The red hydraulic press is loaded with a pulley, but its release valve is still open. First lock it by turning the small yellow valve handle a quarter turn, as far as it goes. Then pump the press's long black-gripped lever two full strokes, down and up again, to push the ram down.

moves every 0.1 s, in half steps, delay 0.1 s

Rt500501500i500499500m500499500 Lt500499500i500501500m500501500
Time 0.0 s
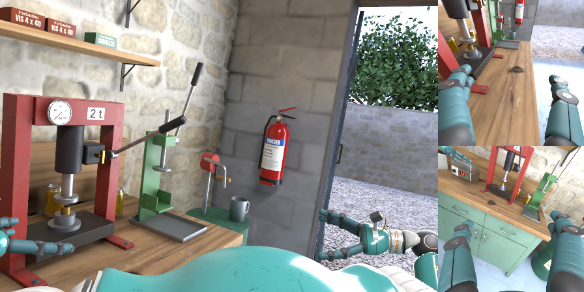C509 R580579449405514529522461589126t500425646i512574647m488574647e626628384 L421578399535528589593502463126t500575645i512426647m488426647e397604285

R487494502500502500500t500509500i500491500m500491500 L507498505499502494500t500491500i500509500m500509500
R470484506501504502500t500512500i500488500m500488500 L515494513500504482500t500488500i500512500m500512500
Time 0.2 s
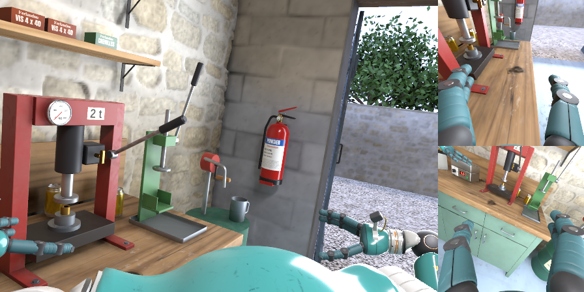C509 R580579449406514530522461589126t500426646i512573647m488573647e626628384 L421578399535528589593501463126t500574646i512427647m488427647e397604285

R445470511502506504500t500511499i500489499m500489499 L527490523498504470500t500489500i500511500m500511500
R426460516503510505500t500508499i500490499m500490499 L536486532498506459500t500492500i500511500m500511500
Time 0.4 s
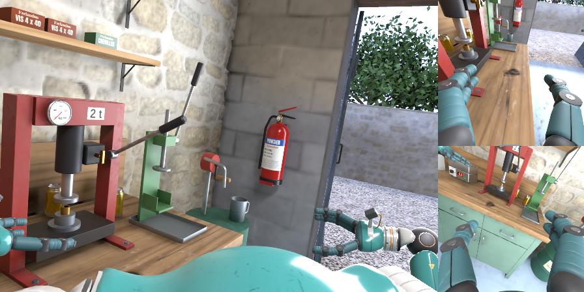C509 R575576450406513532524461589111t500435646i512563647m488563647e625628385 L423578401539525589592493462111t500565646i512436647m488436647e397605286

R415452517503514505500t500506500i500489500m500489500 L538480537499508452500t500494500i500511500m500511500
R412450516502514504500t500506500i500488500m500488500 L536476538497506448500t500494500i500511500m500511500
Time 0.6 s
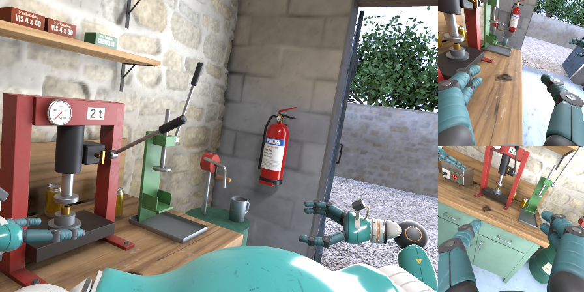C509 R566572452407511536529461587100t500440645i512557646m488557646e624628388 L427576405545519587589478459100t500560646i512443647m488443647e395605290

R413448514501516502500t500506500i500488500m500488500 L532472538497506448500t500494500i500511500m500511500
R415448513499518503500t500507500i500488500m500488500 L529472537498506450500t500493500i500511500m500511500e487504537
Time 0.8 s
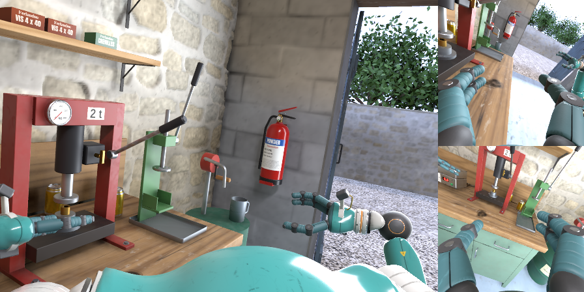C509 R557566454409510541534461585089t500444646i512550647m488550647e623626393 L431573409550510586581460458090t500557646i512449647m488449647e393606295

R412446512496518502500t500508500i500488500m500488500e486454571 L525470537497504448500t500492500i500511500m500511500
R415446513493518499500t500509500i500489500m500489500e481438585 L519470538495502449500t500492500i500511500m500511500
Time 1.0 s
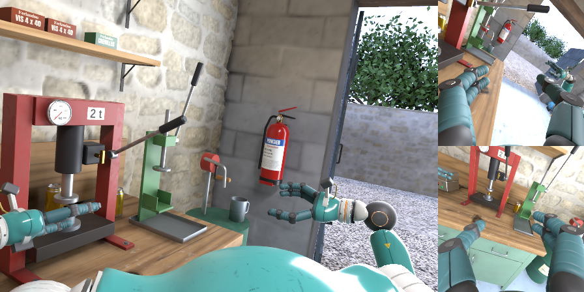C509 R547560455412510547540462583077t500448646i512542647m488542647e622622399 L434569413553500585571445456079t500552646i512456647m488456647e392607299

R415444513489518496500t500509500i500495500m500495500e478418596 L515470539495502449500t500491500i500512500m500512500
R415444513486518494500t500509500i500496500m500496500e467398601 L513472540493502450500t500491500i500511500m500511500
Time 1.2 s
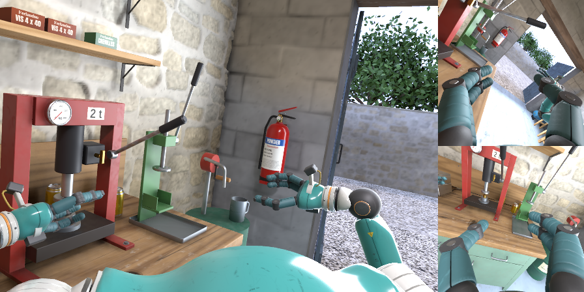C509 R538554457416513553546464581065t500453646i512536647m488536647e620615408 L436565417553491584558431457067t500547646i512463647m488463647e390606303

R420444515483518493500t500509500 L510472538494500452500t500491500i500505500m500505500
R427446514480518492500t500503500i500496500m500496500 L507474537494498456500t500489500i500504500m500504500
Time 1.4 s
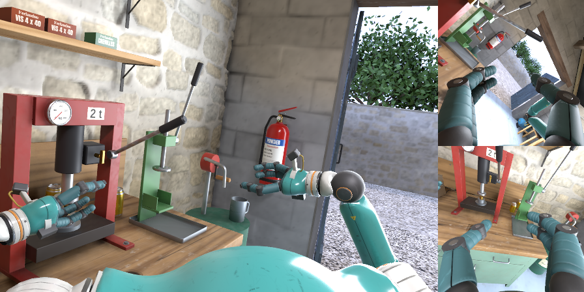C509 R528548458420518558551467580059t500459646i512535647m488535647e616604419 L437562422551483584543420458055t500542646i512469647m488469647e388605307

R429446515478516491500t500501500i500499500m500499500 L506476535494500456500t500489500e455376518
R426442516472512489500t500504500i500498500m500498500 L505476538493500454500t500495499i500506499m500506499e462364532
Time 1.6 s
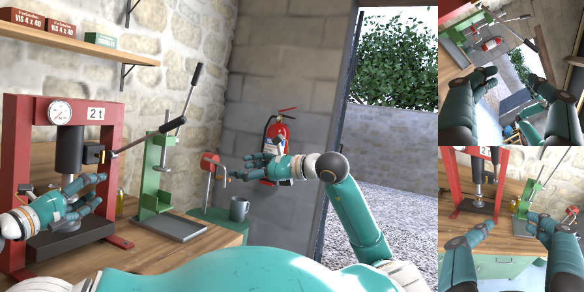C509 R520542460425525562555472578054t500461646i512533647m488533647e610592429 L438559426548476585529413459047t500535646i512471647m488471647e384597310

R422440518470510488500t500514497i500491498m500491498 L501480544491496451500i500501500m500501500e475394550
R417434516470508488500t500503500i500501500m500501500 L499480547491492449500t500498500e488440562
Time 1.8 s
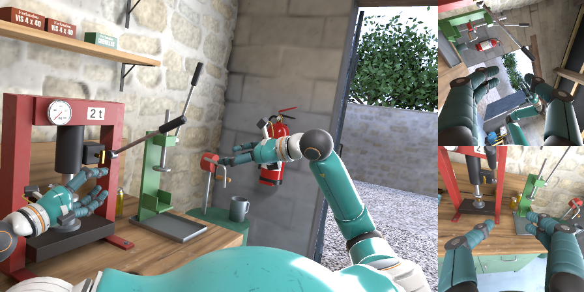C509 R512536462429535561558478579051t500464646i512532647m488532647e601579436 L439556430543470585513409462041t500531646i512473647m488473647e380583313

R417438516469506486500 L500484545491492449500e494482565
R419430513470504488500 L503482543491492451500i500499500m500499500
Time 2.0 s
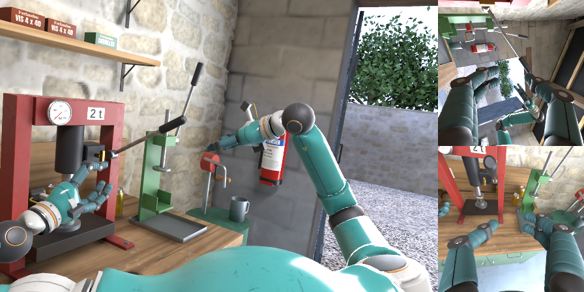C509 R503529463433545559559485579044t500469645i512530646m488530646e589566440 L438554436534465587496407464041t500531646i512473647m488473647e378576320

R424438513470502488500 L504490545490490452500t500499500
R435440508477500489500 L508486543490488452500
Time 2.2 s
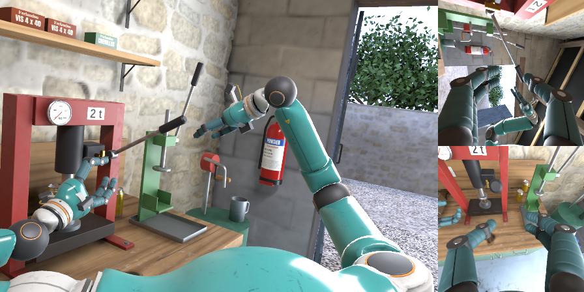C509 R497524464435553555559490580049t500466645i512533647m488533647e577554441 L438553439527463589483407466040t500530646i512472647m488472647e378577327

R447452506480498492500e444420476 L510490542490486452500
R463466507485500496500e467440478 L510492539491482453500
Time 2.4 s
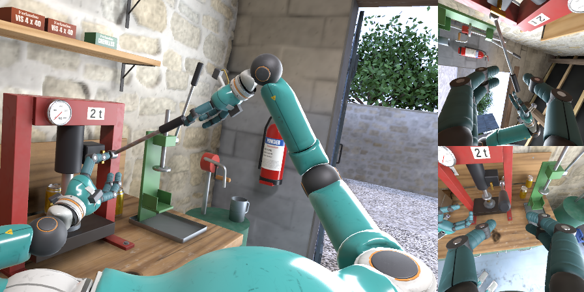C509 R488517465439563547559496581051t500465646i512533647m488533647e568544439 L438551445512462592464412469040t500529646i512472647m488472647e379581336

R477476507490500498500 L512492539493480454500
R488488503 L512492534494478456500
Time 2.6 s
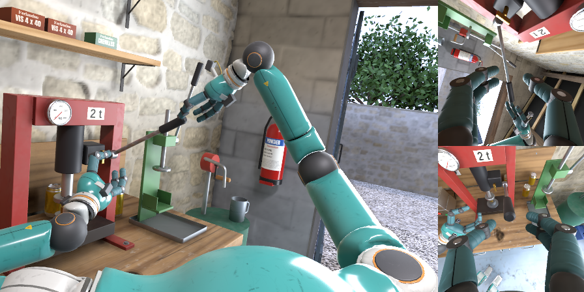C509 R484513465440566544559500581051t500465646i512533647m488533647e564536436 L439550450499463593451419468040t500529646i512472647m488472647e382586346

R496498502 L511490530496474455500
L508486525499472458500
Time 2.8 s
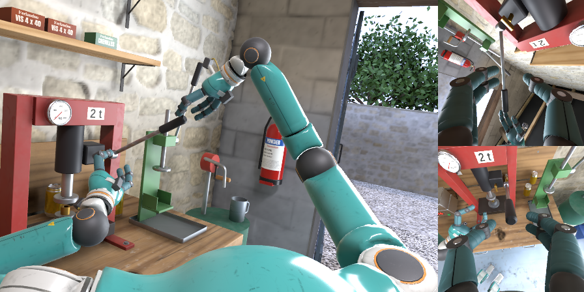C509 R483512465440567543558500581051t500465646i512533647m488533647e562534435 L439550453485466593441428464040t500529646i512472647m488472647e387593358

L507488523502470459500
L503492523506470457500
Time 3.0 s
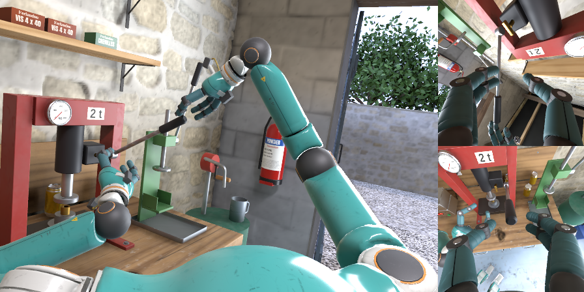C509 R483512465440567543558500581051t500465646i512533647m488533647e562534435 L440549456470469590434438457040t500529646i512472647m488472647e395598370

L499496525507472456500e585516578
L495500527508472458500
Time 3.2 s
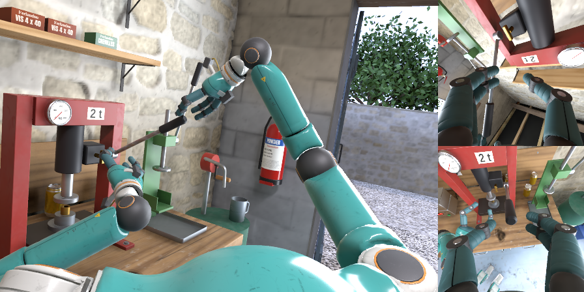C509 R483512465439567543558500581051t500465646i512533647m488533647e562534435 L440548458459472587431447450040t500529646i512472647m488472647e405602380

L493506530510474457500
L490514538512476456500
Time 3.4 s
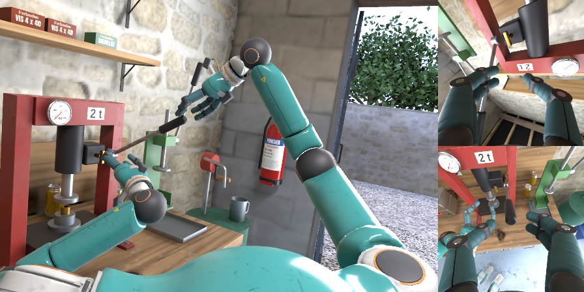C509 R483512465439567543558500581051t500465646i512533647m488533647e562534435 L438549462443478579429464439040t500529646i512472647m488472647e414603388

L488522544510478457500
L489526541508482462500
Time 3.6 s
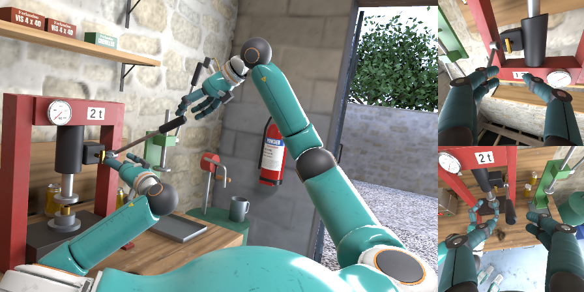C509 R483512465439567543558500581051t500465646i512533647m488533647e562534435 L437551466433485573430479432040t500529646i512472647m488472647e422604393

L491524536509488469500
L493520526507492479500
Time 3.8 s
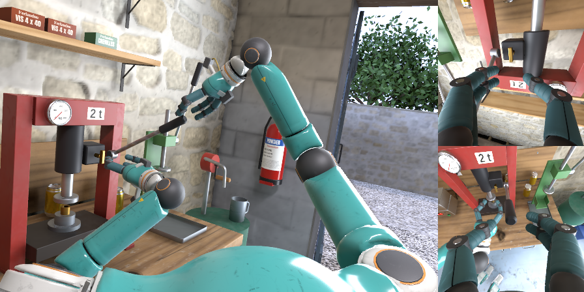C509 R483512465439567543558500581051t500465646i512533647m488533647e562534435 L436554470427492568433491427040t500529646i512472647m488472647e429604396

L495514518504494485500
L498508510
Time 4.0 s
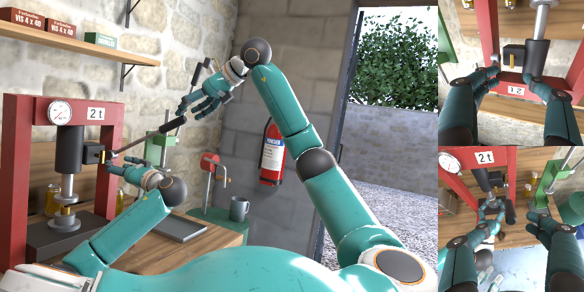C509 R483512465439567543558500581051t500465646i512533647m488533647e562534435 L435556473425496566434498425040t500529646i512472647m488472647e433604397

L500502504501500497500
hold
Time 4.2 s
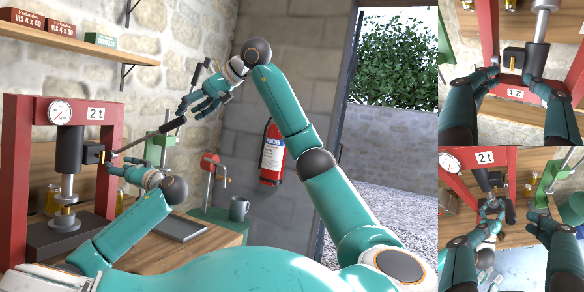C509 R483512465439567543558500581051t500465646i512533647m488533647e562534435 L435557474424497565435500424040t500529646i512472647m488472647e434604398

L500500500
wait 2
L487500509t500494500i500506500m500506500
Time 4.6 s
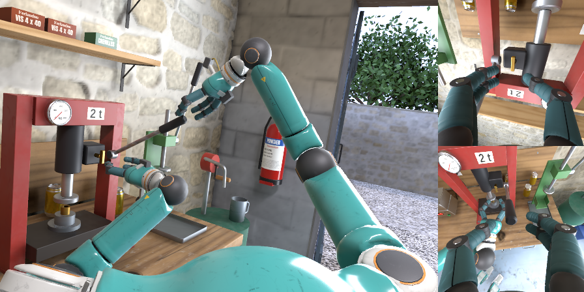C509 R483512465439567543558500581051t500465646i512533647m488533647e562534435 L435557474424497565435500424040t500529646i512472647m488472647e434604398

L474498519
L461498530t500494500i500506500m500506500
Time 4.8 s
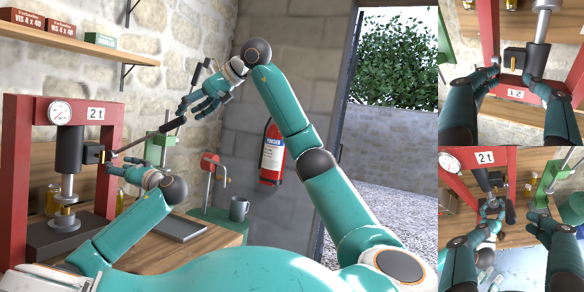C509 R483512465439567543558500581051t500465646i512533647m488533647e562534435 L434557474424497565435500424038t500528646i512473647m488473647e434604398

L453496536t500494500i500506500m500506500
L457498535t500494500i500506500m500506500
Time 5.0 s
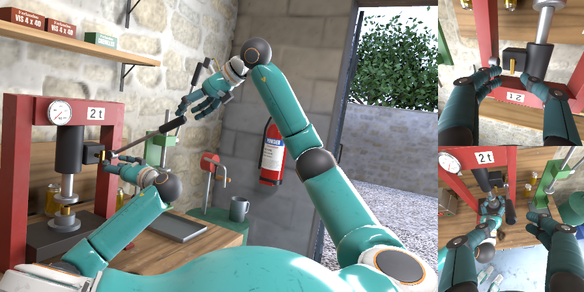C509 R483512465439567543558500581051t500465646i512533647m488533647e562534435 L429556477424497565435500424029t500524646i512477647m488477647e432603398

L463498529t500494500i500506500m500506500
L473498522t500494500i500506500m500506500
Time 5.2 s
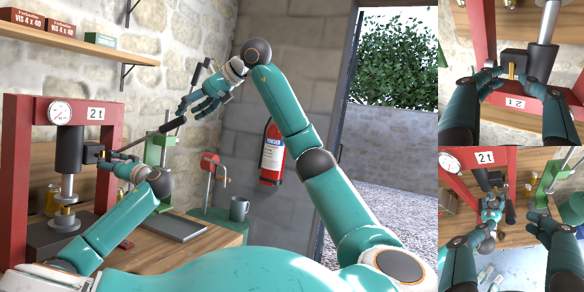C509 R483512465439567543558500581051t500465646i512533647m488533647e562534435 L424556481424497565435500424022t500520646i512481647m488481647e430602398

L481500516t500494500i500506500m500506500
L491500509t500494500i500506500m500506500
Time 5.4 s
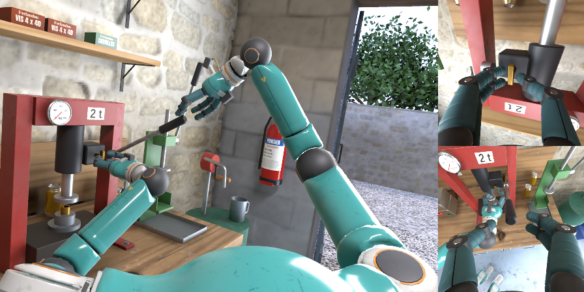C509 R483512465439567543558500581051t500465646i512533647m488533647e562534435 L421556484424497565435500424015t500516646i512484647m488484647e429601398

Lt500494500i500506500m500506500
L500500500t500499500i500506500m500506500
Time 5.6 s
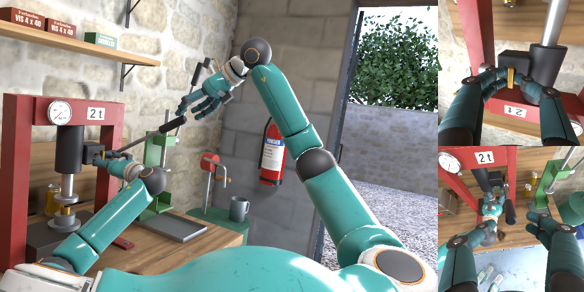C509 R483512465439567543558500581051t500465646i512533647m488533647e562534435 L420556485424497565435500424008t500513646i512488647m488488647e429601398

L500500500496498502500t500493496i500506497m500506497
L498500501487498511500t500481490i500514493m500514493
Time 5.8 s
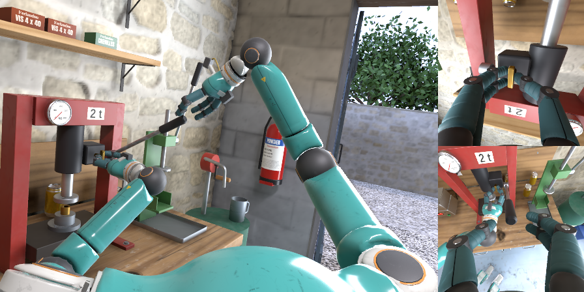C509 R483512465439567543558500581051t500465646i512533647m488533647e562534435 L420556485424497565435500424007t500513647i512489648m488489648e429601398

L498500501476498523500t500471483i500522488m500521488
L500500500460500537500t500470481i500524487m500522488
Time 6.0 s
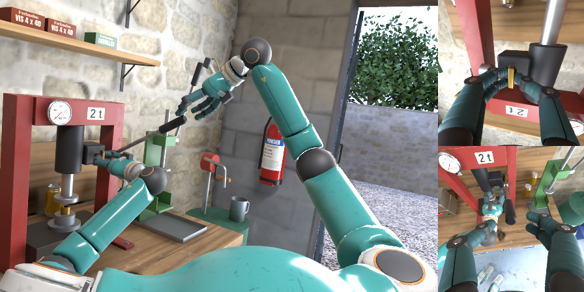C509 R483512465439567543558500581051t500465646i512533647m488533647e562534435 L420556485424498565436495424005t500512645i512489647m488490647e429600398

L500500500447498546500t500471482i500526486e468468498
L502502499442498551500
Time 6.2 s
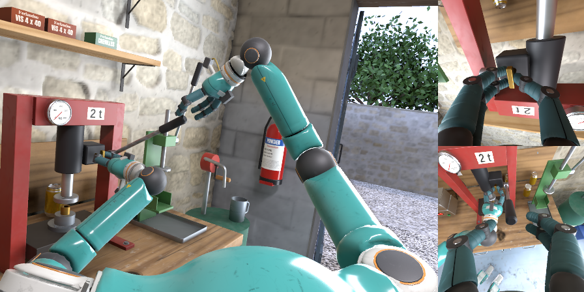C509 R483512465439567543558500581051t500465646i512533647m488533647e562534435 L420556485424497565438476426004t500511645i512488647m488492646e426598398

L502502499441498553500
L500502500441498553500
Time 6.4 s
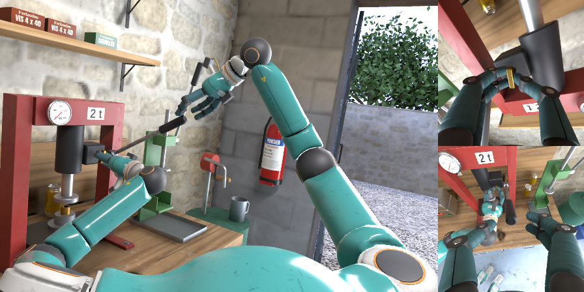C509 R483512465439567543558500581051t500465646i512533647m488533647e562534435 L420556485424498565445450433004t500511645i512488647m488492646e423594398

L502502499440498554500
L503502501440498554500
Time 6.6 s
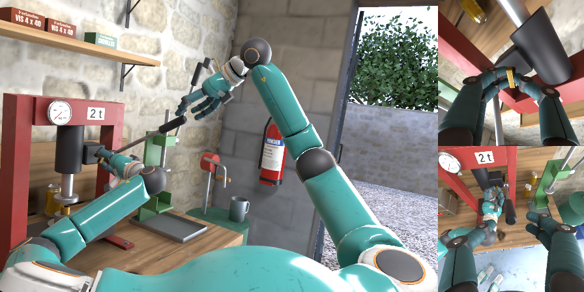C509 R483512465439567543558500581051t500465646i512533647m488533647e562534435 L419556485424498565457427447004t500511645i512488647m488492646e420591397

L501502502441498553500
L501502502441500553500m500519490
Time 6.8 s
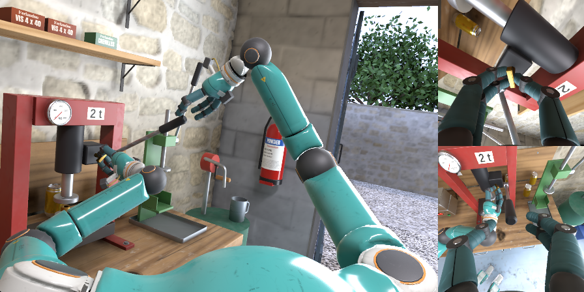C509 R483512465439567543558500581051t500465646i512533647m488533647e562534435 L420556485423498564473410466004t500511645i512488647m488493646e418587397

L501502502441500556500
L503502501441500556500
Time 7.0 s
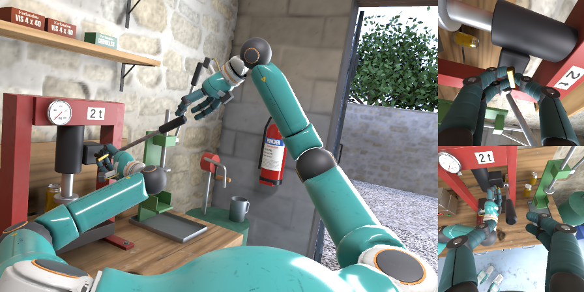C509 R483512465439567543558500581051t500465646i512533647m488533647e562534435 L419556485424498564491401487004t500512645i512489646m488493646e416583397

L501502502443500552500
L501502502454500543500
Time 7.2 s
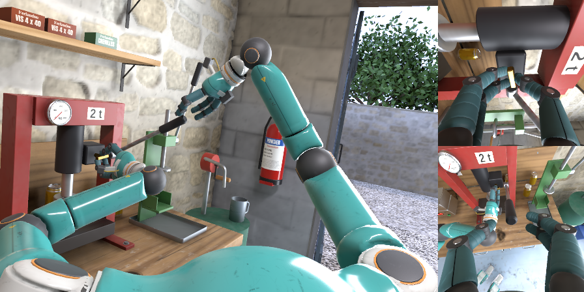C509 R483512465439567543558500581051t500465646i512533647m488533647e562534435 L419556485424498564511401509004t500512645i512489646m488493645e414579397

L501502502466500530500m500515492
L501504502479500517500t500469481i500530485
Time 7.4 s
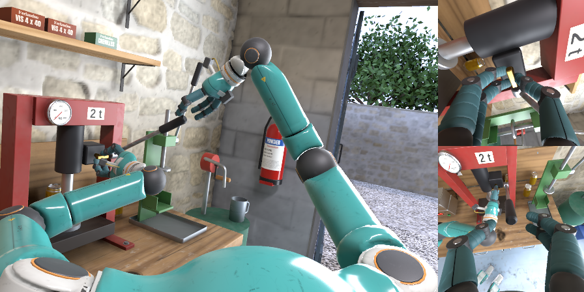C509 R483512465439567543558500581051t500465646i512533647m488533647e562534435 L420556485424497565526407527005t500513645i512486647m488495645e413576396

Li500530486m500513493
L501504502
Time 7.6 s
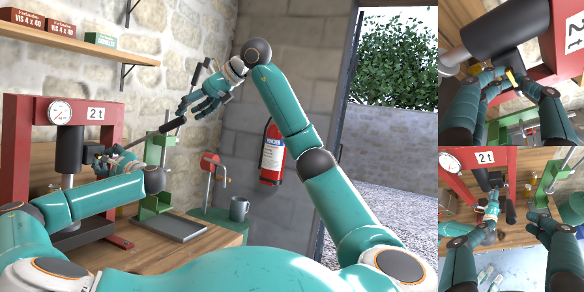C509 R483512465439567543558500581051t500465646i512533647m488533647e562534435 L420555485424498564531411534006t500513645i512484647m488495645e413574396

hold
R499502503t500504500i500496500m500496500 Lt500476487i500524490m500510495
R490508507t500512500i500488500m500488500 L503504501t500491497i500509498m500503499
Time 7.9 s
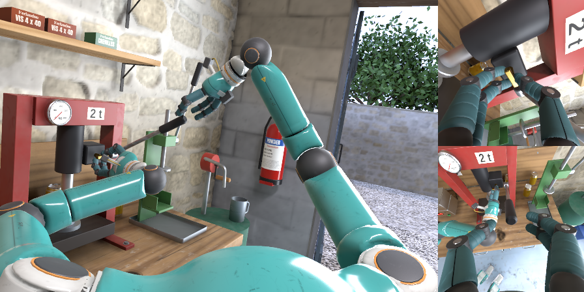C509 R483512465439567543558500581050t500466646i512533647m488533647e562534435 L420555485424498564531411534006t500513645i512484647m488495645e413574396

R478516515500502500500t500512500i500488500m500488500 Lt500501500i500499500m500499500
R469522519t500512500i500488500m500488500 L503504501t500502500i500498500m500498500
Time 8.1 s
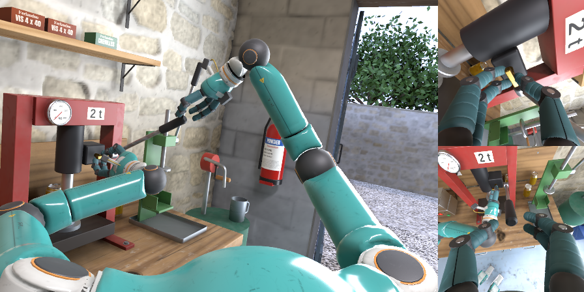C509 R482513466440567543558500581037t500473646i512527647m488527647e561535435 L420556484424498564531411534008t500514646i512484648m488495645e413574396

R467524519t500513500i500488500m500488500 L504502500t500502499i500497500m500497500
R473520518t500504500i500498500m500498500 L510502493t500502499i500496500m500495500
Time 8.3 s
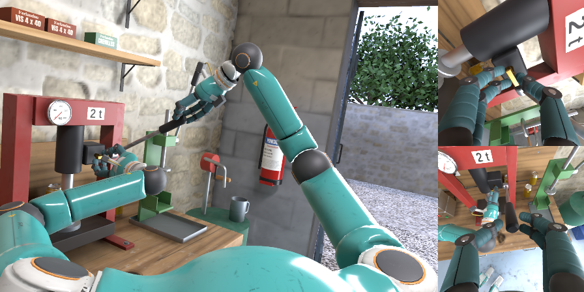C509 R478516468440567544559500581023t500480646i512520647m488521647e559536435 L420556484424498565532412535012t500517647i512482648m488494645e413574396

R481514511t500505497i500497498m500495498 L519502484501502502500t500510499i500490499m500484501
R489508505t500515492i500490495m500487494 L522504480503508501500t500514499i500490499m500481501
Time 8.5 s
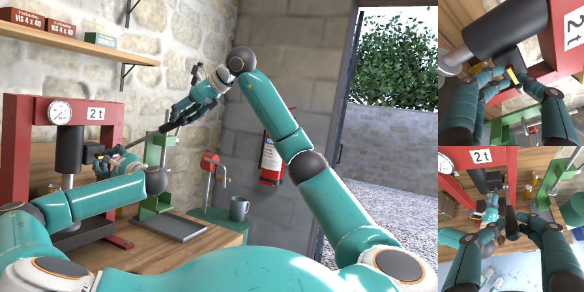C509 R476518470440567544559500581018t500483646i512517647m488520647e558536435 L421556484424498565532412535017t500519646i512480648m488491645e413574396

R496502502500502500500t500516492i500489495m500485494 L519506480506514499500t500510499i500494499
Rt500510496i500493498m500487496 L512508474509522500500t500504500m500491501
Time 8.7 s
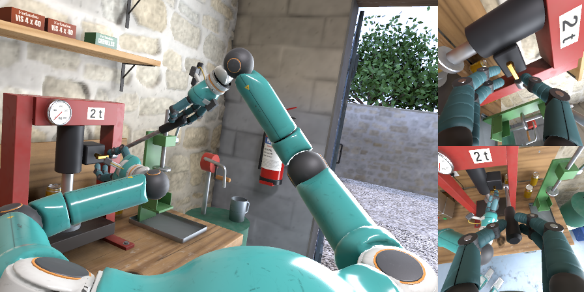C509 R475518470440567544559500581012t500485644i512511644m488519646e557537435 L424557481427497568534412533036t500528645i512473647m488478646e412575396

Ri500498500 L508510467510528502500
Rt500512495i500498500m500484495 L514510446510526502500t500499500m500498500
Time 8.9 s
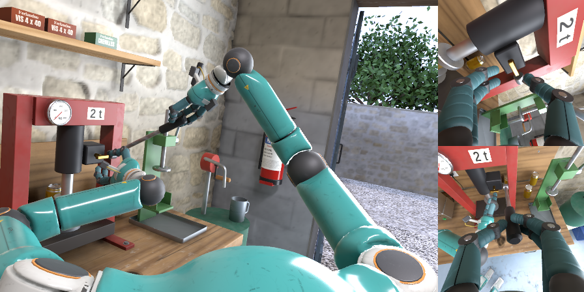C509 R475518470440567544559500580010t500486644i512507642m488519646e557537435 L425558478433494574537411526040t500530645i512472647m488473647e408577393

Rt500512496 L522508427509520500500t500499500
Rt500510496i500500501m500486495 L522502431504512500500
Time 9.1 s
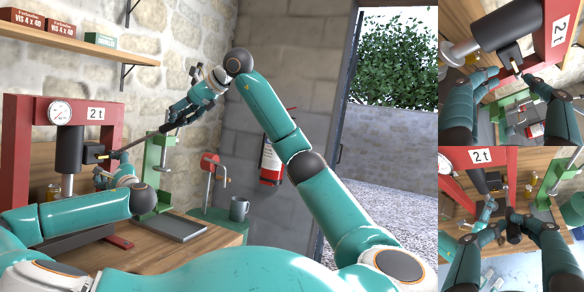C509 R475518470440567544560500580010t500486644i512506642m488519647e557537435 L428559472441491580540411519040t500530645i512472647m488472647e403578387

Rt500513495i500498500m500483494 L516500452503504501500
Rt500516493i500496498m500480493 L511500477
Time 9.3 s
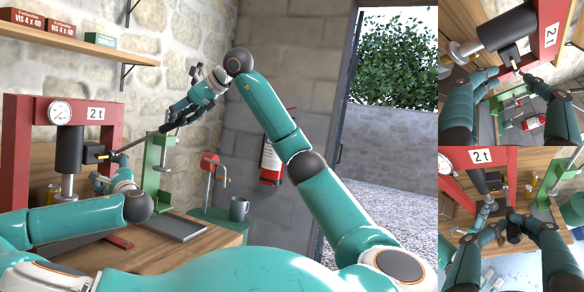C509 R475518470440567544560500580010t500486644i512506643m488519647e557537435 L430558465444489582541410517040t500529645i512472647m488472646e399579383

Rt500519491i500494497m500478492 L504502494500500500500
Rt500521489i500493496m500476490
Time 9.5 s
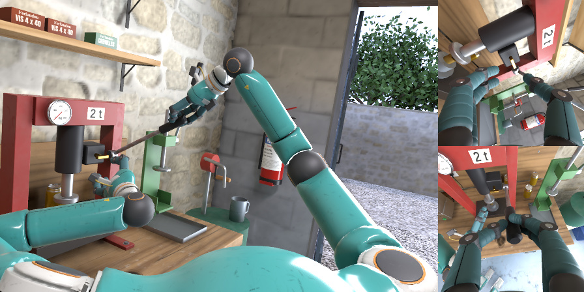C509 R475518470440567544559500580009t500486644i512505642m488519647e557537435 L431559463444489582541410516040t500529645i512472647m488472646e399580383

R499502503500500500500t500523487i500493496m500473488
Rt500524486m500472487
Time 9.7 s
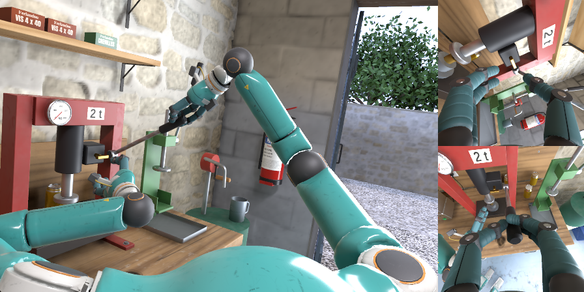C509 R475518470440567544559500580005t500487644i512500639m488520647e557537435 L431559463444489582541410516040t500529645i512472647m488472646e399580383

Rt500525487i500496499m500470487
Rt500524487 L501500502
hold
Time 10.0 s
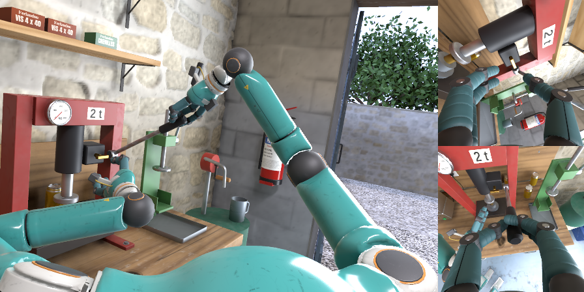C509 R474518470440567544559500581003t500488643i512497638m488520647e557537435 L431559463444489582541410516040t500529645i512472647m488472646e399580383

hold
R510520497502500504500 L501500502
R520544490504500509500
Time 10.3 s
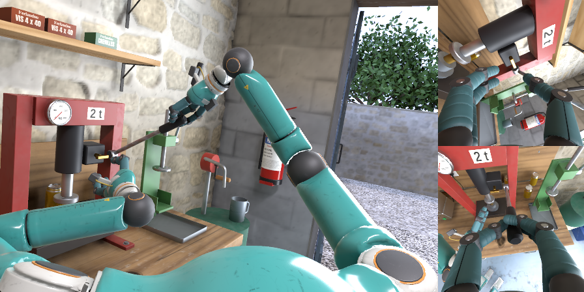C509 R474518470440567544559500581003t500488643i512496639m488520647e557537435 L431559463444489582541410516040t500529645i512472647m488472646e399580383

R532578484506500513500
R537600480508498516500i500497499m500468486e572614529
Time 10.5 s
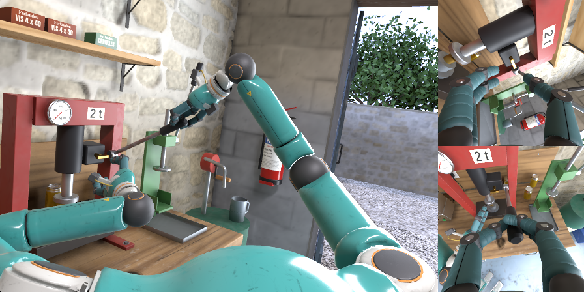C509 R476521469438563546559500580003t500488643i512496639m488520647e561541437 L431559463444489582541410516040t500529645i512472647m488472646e399579383

R533614481508498516500e570624519
R526618485508500516500
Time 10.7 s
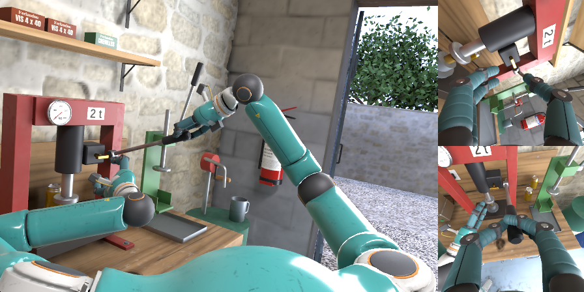C509 R479530467434557549559501580003t500488643i512496639m488520647e568553441 L431559463444489582541410516040t500529645i512472647m488472646e399580383

R517620489508500516500
R510622493508498516500 L501500502
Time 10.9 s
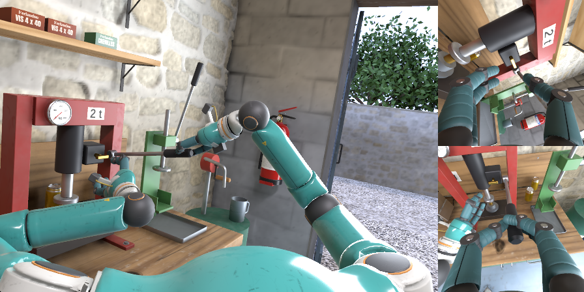C509 R482541466430550551560501580003t500488643i512496639m488521647e575565442 L431559463444489582541410516040t500529645i512472647m488472646e399580383

R504624498506498517500
R496620502506498517500t500522489m500466484
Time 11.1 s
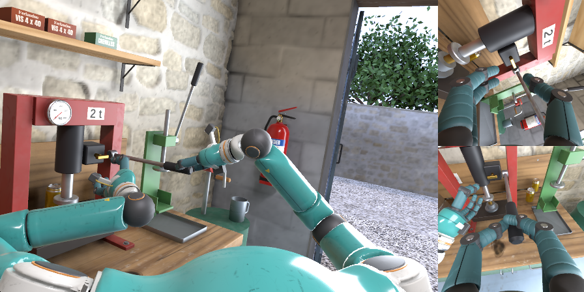C509 R483552466426542553559502581002t500489643i512496639m488521648e582577441 L431559463444489582541410516040t500529645i512472647m488472646e399580383

R492602502506500513500
R492580502504500507500t500524486m500469487
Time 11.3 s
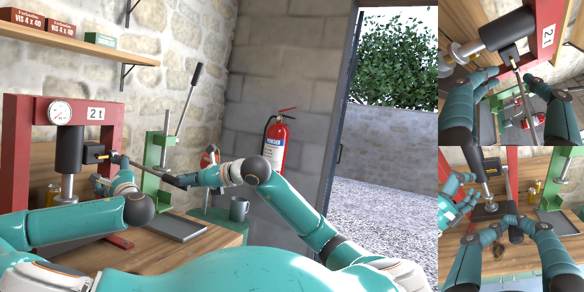C509 R482563466423534554559504581002t500489643i512496639m488521648e586589438 L431559463444489582541410516040t500529645i512472647m488472646e399580383

R494552501
R498532501
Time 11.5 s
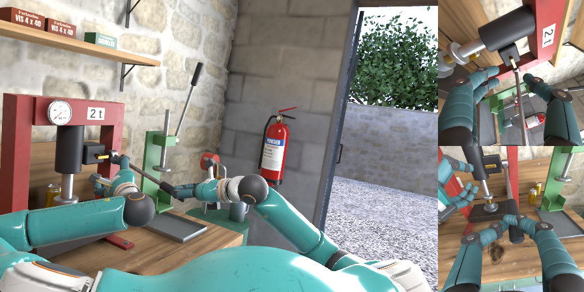C509 R481569466422529555558504581002t500490643i512496639m488522648e588596435 L431559463444489582541410516040t500529645i512472647m488472646e399580383

hold
hold
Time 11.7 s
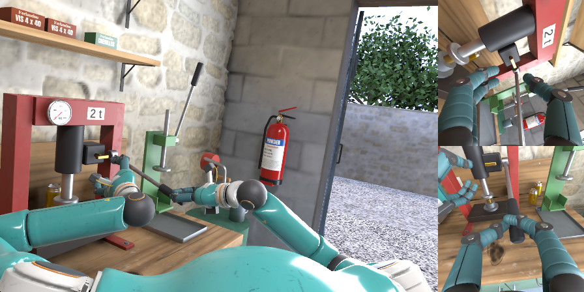C509 R481571466422529555558504581002t500491643i512496639m488523649e588597435 L431559463444489582541410516040t500529645i512472647m488472646e399580383

R505500497494500492500e494490505
R509472496491500487500
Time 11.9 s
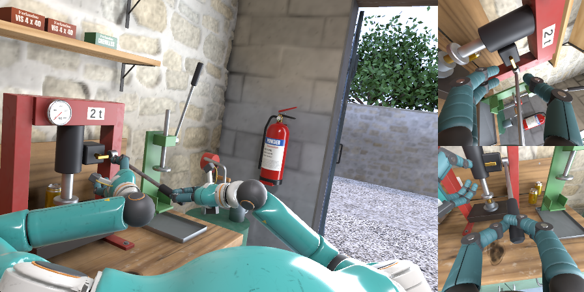C509 R481571467422529555558504581002t500491643i512496639m488523649e588597435 L431559463444489582541410516040t500529645i512472647m488472646e399580383

R510442497487502482500
R511420499485502478500
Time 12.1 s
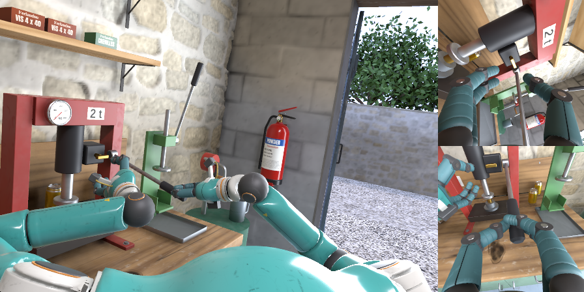C509 R482566466422532554558503581002t500491643i512496639m488523649e586593436 L431559463444489582541410516040t500529645i512472647m488472646e399580383

R504408505485502478500
R497406508485502478500
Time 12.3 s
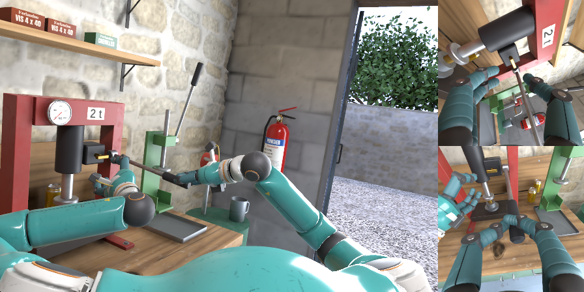C509 R483556465425540553559503581002t500490643i512496639m488522648e583582440 L431559463444489582541410516040t500529645i512472647m488472646e399580383

R489404514486502476500
R483406520486500476500
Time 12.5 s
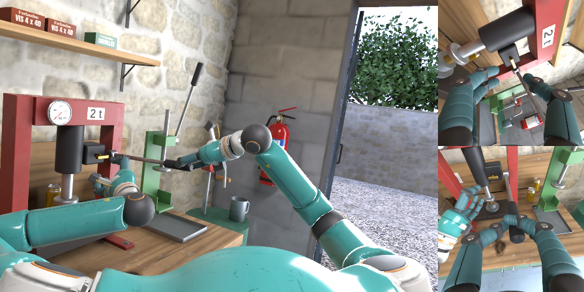C509 R482544465428548551559502581002t500490643i512496639m488522648e578569442 L431559463444489582541410516040t500529645i512472647m488472646e399580383

R475410526487500478500e426392485
R470414530488502479500e418396473
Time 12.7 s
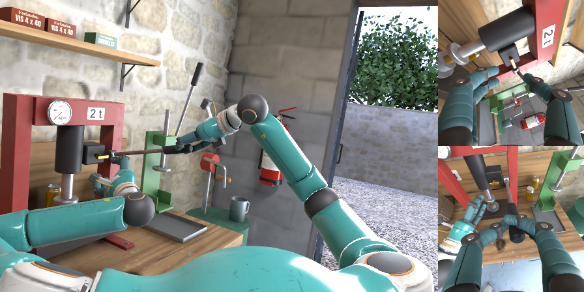C509 R480533466433556548559501581002t500490643i512496639m488522648e571555441 L431559463444489582541410516040t500529645i512472647m488472646e399580383

R474434528489502483500
R482460522495502489500
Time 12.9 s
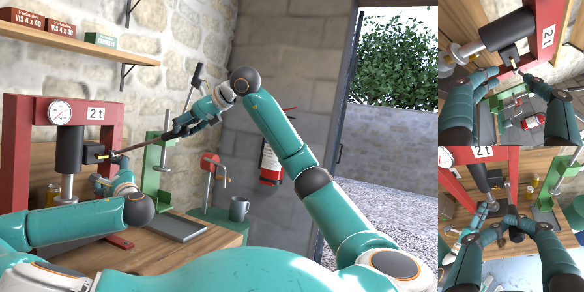C509 R476523468437563545559501581002t500490643i512496639m488522648e561543438 L431559463444489582541410516040t500529645i512472647m488472646e399580383

R504502509499502498500
R518530500507500510500
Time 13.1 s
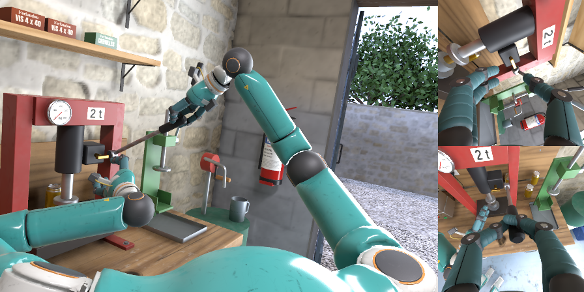C509 R474519469441568543559500581002t500490643i512496639m488522648e556536435 L431559463444489582541410516040t500529645i512472647m488472646e399580383

R531570491509500513500
R541604484509500518500
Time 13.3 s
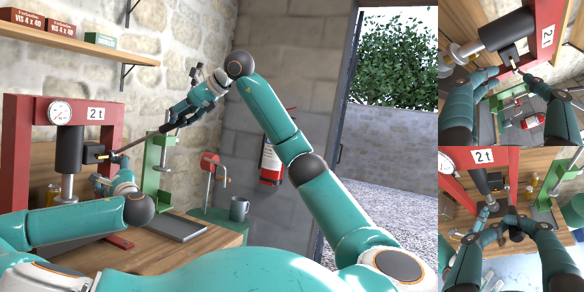C509 R475520469438564545559500581002t500490643i512496639m488522648e559540437 L431558463444489582541410516040t500529645i512472647m488472646e399579383

R539622485510500520500
R530626489509500518500e571630509
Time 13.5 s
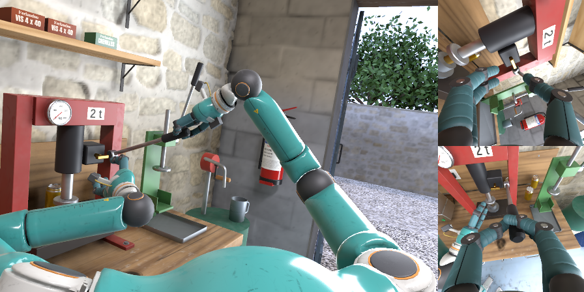C509 R479529467434558548559501581002t500490643i512496639m488522648e568551441 L431559463444489582541410516040t500529645i512472647m488472646e399580383

R522628494508500516500e564632498
R513628498508500516500
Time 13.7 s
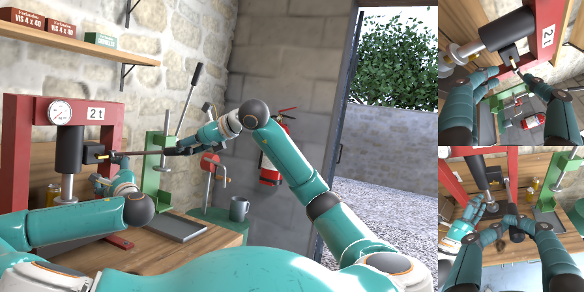C509 R482540465430550551559502581002t500490643i512496639m488522648e576564442 L431559463444489582541410516040t500529645i512472647m488472646e399580383

R504630503509500518500
R496628506508500516500
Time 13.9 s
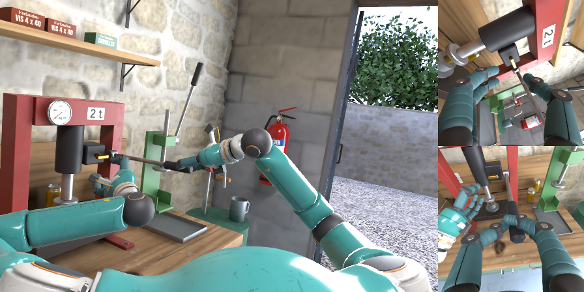C509 R483552465426542553559502581001t500491642i512496639m488522648e582577441 L431559463444489582541410516040t500529645i512472647m488472646e399580383

R491608509504500513500
R491578509502500508500
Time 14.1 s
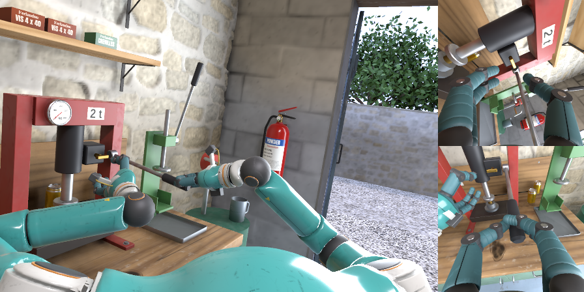C509 R482563466423534554559503581001t500491642i512496638m488522649e586590438 L431559463444489582541410516040t500529645i512472647m488472646e399580383

R499532503497500499500
R506488499492502488500
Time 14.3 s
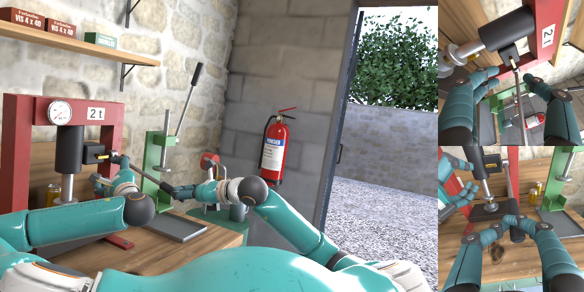C509 R481570466422529555558504581001t500491642i512496638m488523649e588597435 L431559463444489582541410516040t500529645i512472647m488472646e399580383

R511448499487502482500t500523487i500497499m500467486
R511424499485502478500
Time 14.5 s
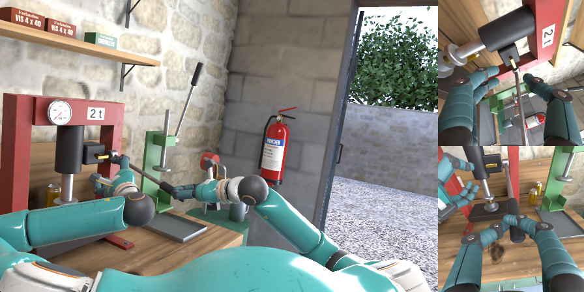C509 R481567466422531555558503581001t500491642i512496638m488523649e587593436 L431559463444489582541410516040t500529645i512472647m488472646e399580383

R506410504484502477500
R500408509484502477500e449392518
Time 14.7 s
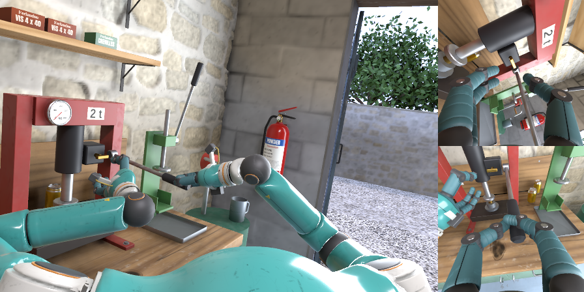C509 R482557465425539553559503581001t500491642i512496639m488523649e584582440 L431559463444489582541410516040t500529645i512472647m488472646e399580383

R492408515485502478500e442394509
R486406520487502478500e437390498
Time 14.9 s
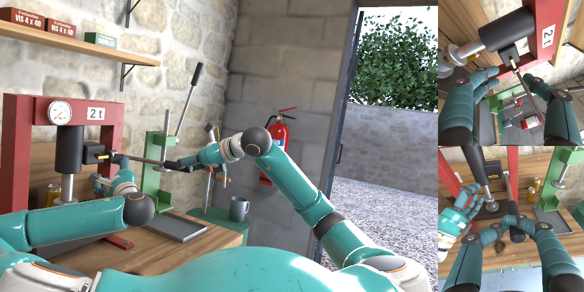C509 R482546465428547551559502581001t500491643i512495639m488522649e579570442 L431559463444489582541410516040t500529645i512472647m488472646e399580383

R477406525487502478500
R472414529488502479500t500523487i500499499m500469487
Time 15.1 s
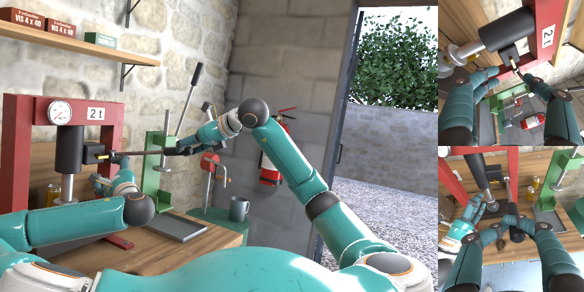C509 R480534466432555549559501581001t500490643i512495639m488522648e571557442 L431558463444489582541410516040t500529645i512472647m488472646e399580383

R476434528490502485500
R483456524493502490500t500522488m500470488
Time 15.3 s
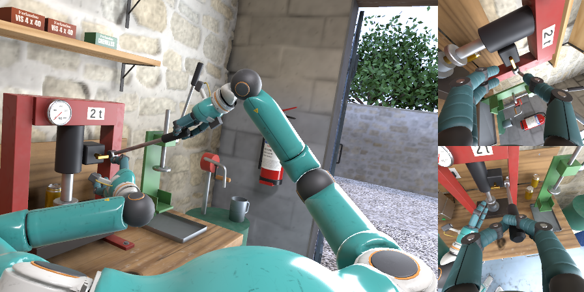C509 R477524468437562546559500581001t500490643i512495639m488522648e563544439 L431559463444489582541410516040t500529645i512472647m488472646e399580383

R495482516496502495500
R500494513500502500500
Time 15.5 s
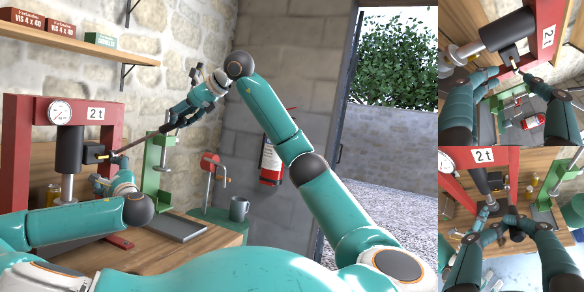C509 R474519469440567544559500581001t500490643i512495639m488522648e558537435 L431559463444489582541410516040t500529645i512472647m488472646e399580383

hold
Rt500522488i500499500m500472488
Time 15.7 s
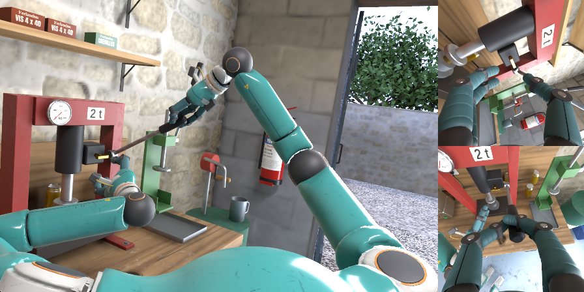C509 R474519469441568543559500581002t500490643i512496639m488522648e557536435 L432558463444489582541410516040t500529645i512472647m488472646e399580383

R501496511t500517491i500499500m500478492
R501494511t500506498i500499500m500492498
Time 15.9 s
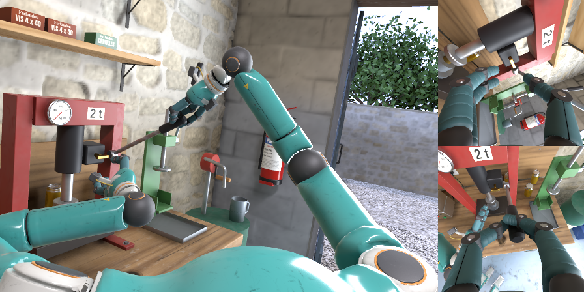C509 R474519469441568543559500581002t500490643i512496639m488522648e557536435 L431558463444489582541410516040t500529645i512472647m488472646e399579383

R503494510t500499500i500501500m500501500
Rt500498500i500502500m500502500
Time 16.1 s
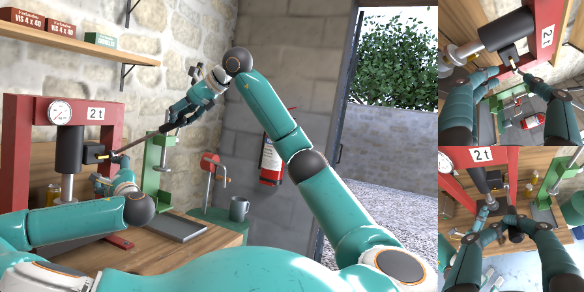C509 R474518470441567544560500580003t500488644i512496639m488522649e557536435 L431558463444489582541410516040t500529645i512472647m488472646e399579383

Rt500498499i500504500m500504500
R510494497t500498499i500505500m500505499
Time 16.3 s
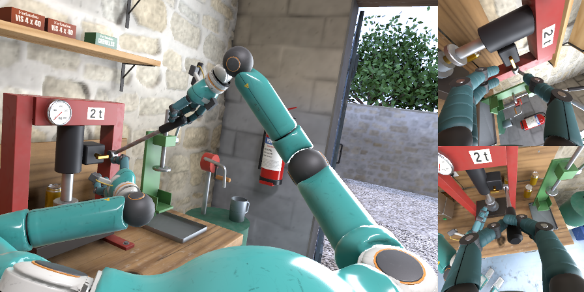C509 R475518470440567544560500580007t500486644i512497639m488523649e557535435 L431559463444489582541410516040t500529645i512472647m488472646e399579383

R520488490t500487501i500522505m500509499
R531478481t500475501i500529507m500515499
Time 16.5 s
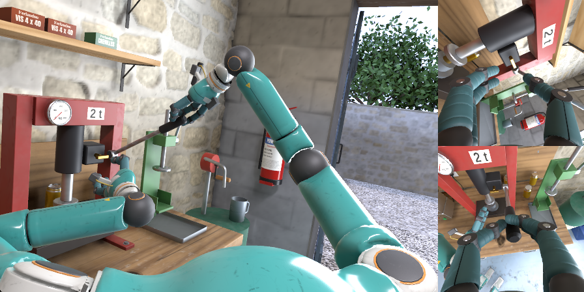C509 R476517470440567544560500580012t500484644i512500639m488526648e558535435 L431559463444489582541410516040t500529645i512472647m488472646e399580383

R541470475t500471501i500535506m500520499
R554460469502498504500t500477500i500532503m500518499
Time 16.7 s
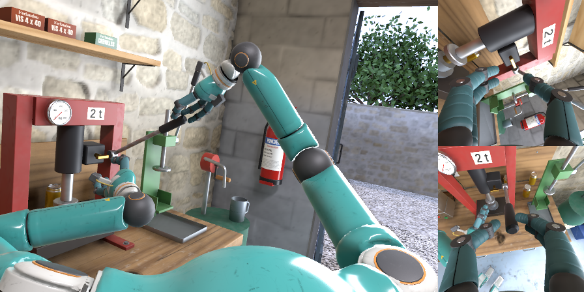C509 R480514467440567544560500580043t500468645i512520645m488535648e560534435 L431559463444489582541410516040t500529645i512472647m488472646e399580383

R561456466504498507500t500488500i500522501m500510499
R554462474504498507500
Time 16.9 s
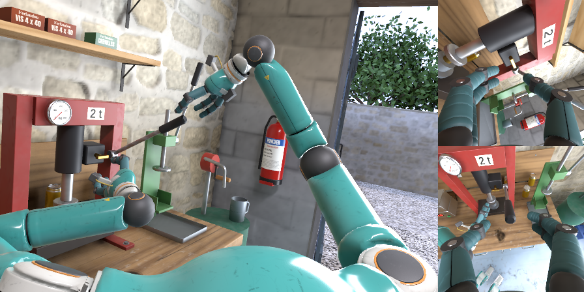C509 R486509464439565545559500581072t500453645i512540647m488547647e564533435 L431559463444489582541410516040t500529645i512472647m488472646e399580383

R538470486504496507500
R517484494i500502500
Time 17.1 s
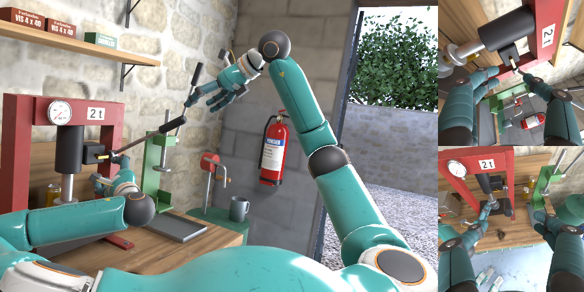C509 R492505461436563545558501581079t500451645i512546647m488548647e568532435 L431559463444489582541410516040t500529645i512472647m488472646e399580383

R504496500
R500500500i500501500
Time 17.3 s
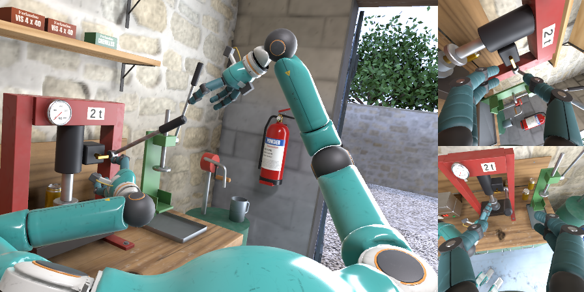C509 R493504461435561545558501582079t500451645i512547647m488548647e570532435 L431559463444489582541410516040t500529645i512472647m488472646e399580383

hold
hold
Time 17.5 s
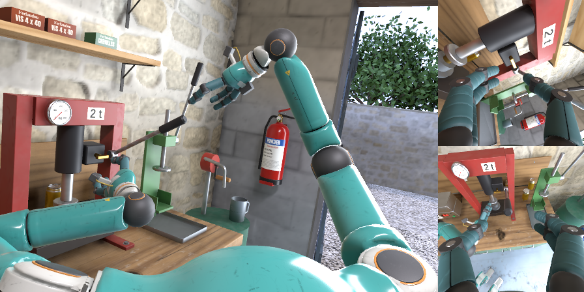C509 R493504461435562545558501582080t500451645i512547647m488548647e570532435 L431559463444489582541410516040t500529645i512472647m488472646e399580383

hold
hold
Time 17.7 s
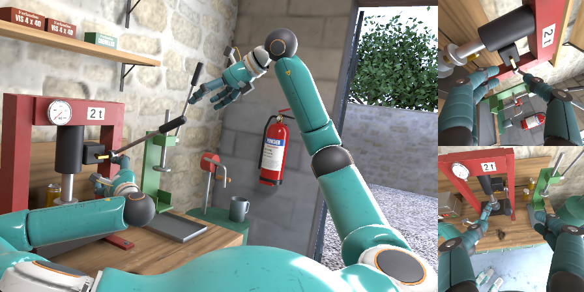C509 R493504461435562545558501582080t500451645i512547647m488548647e570532435 L431559463444489582541410516040t500529645i512472647m488472646e399580383

hold
hold
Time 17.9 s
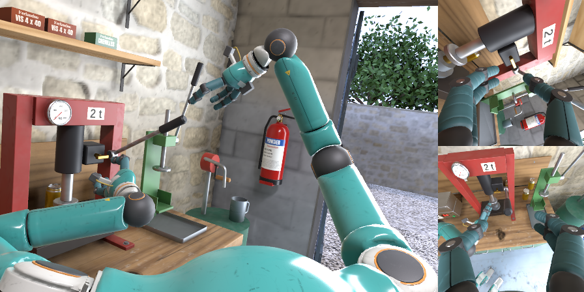C509 R493504461435562545558501582080t500451645i512547647m488548647e570532435 L431559463444489582541410516040t500529645i512472647m488472646e399580383

done
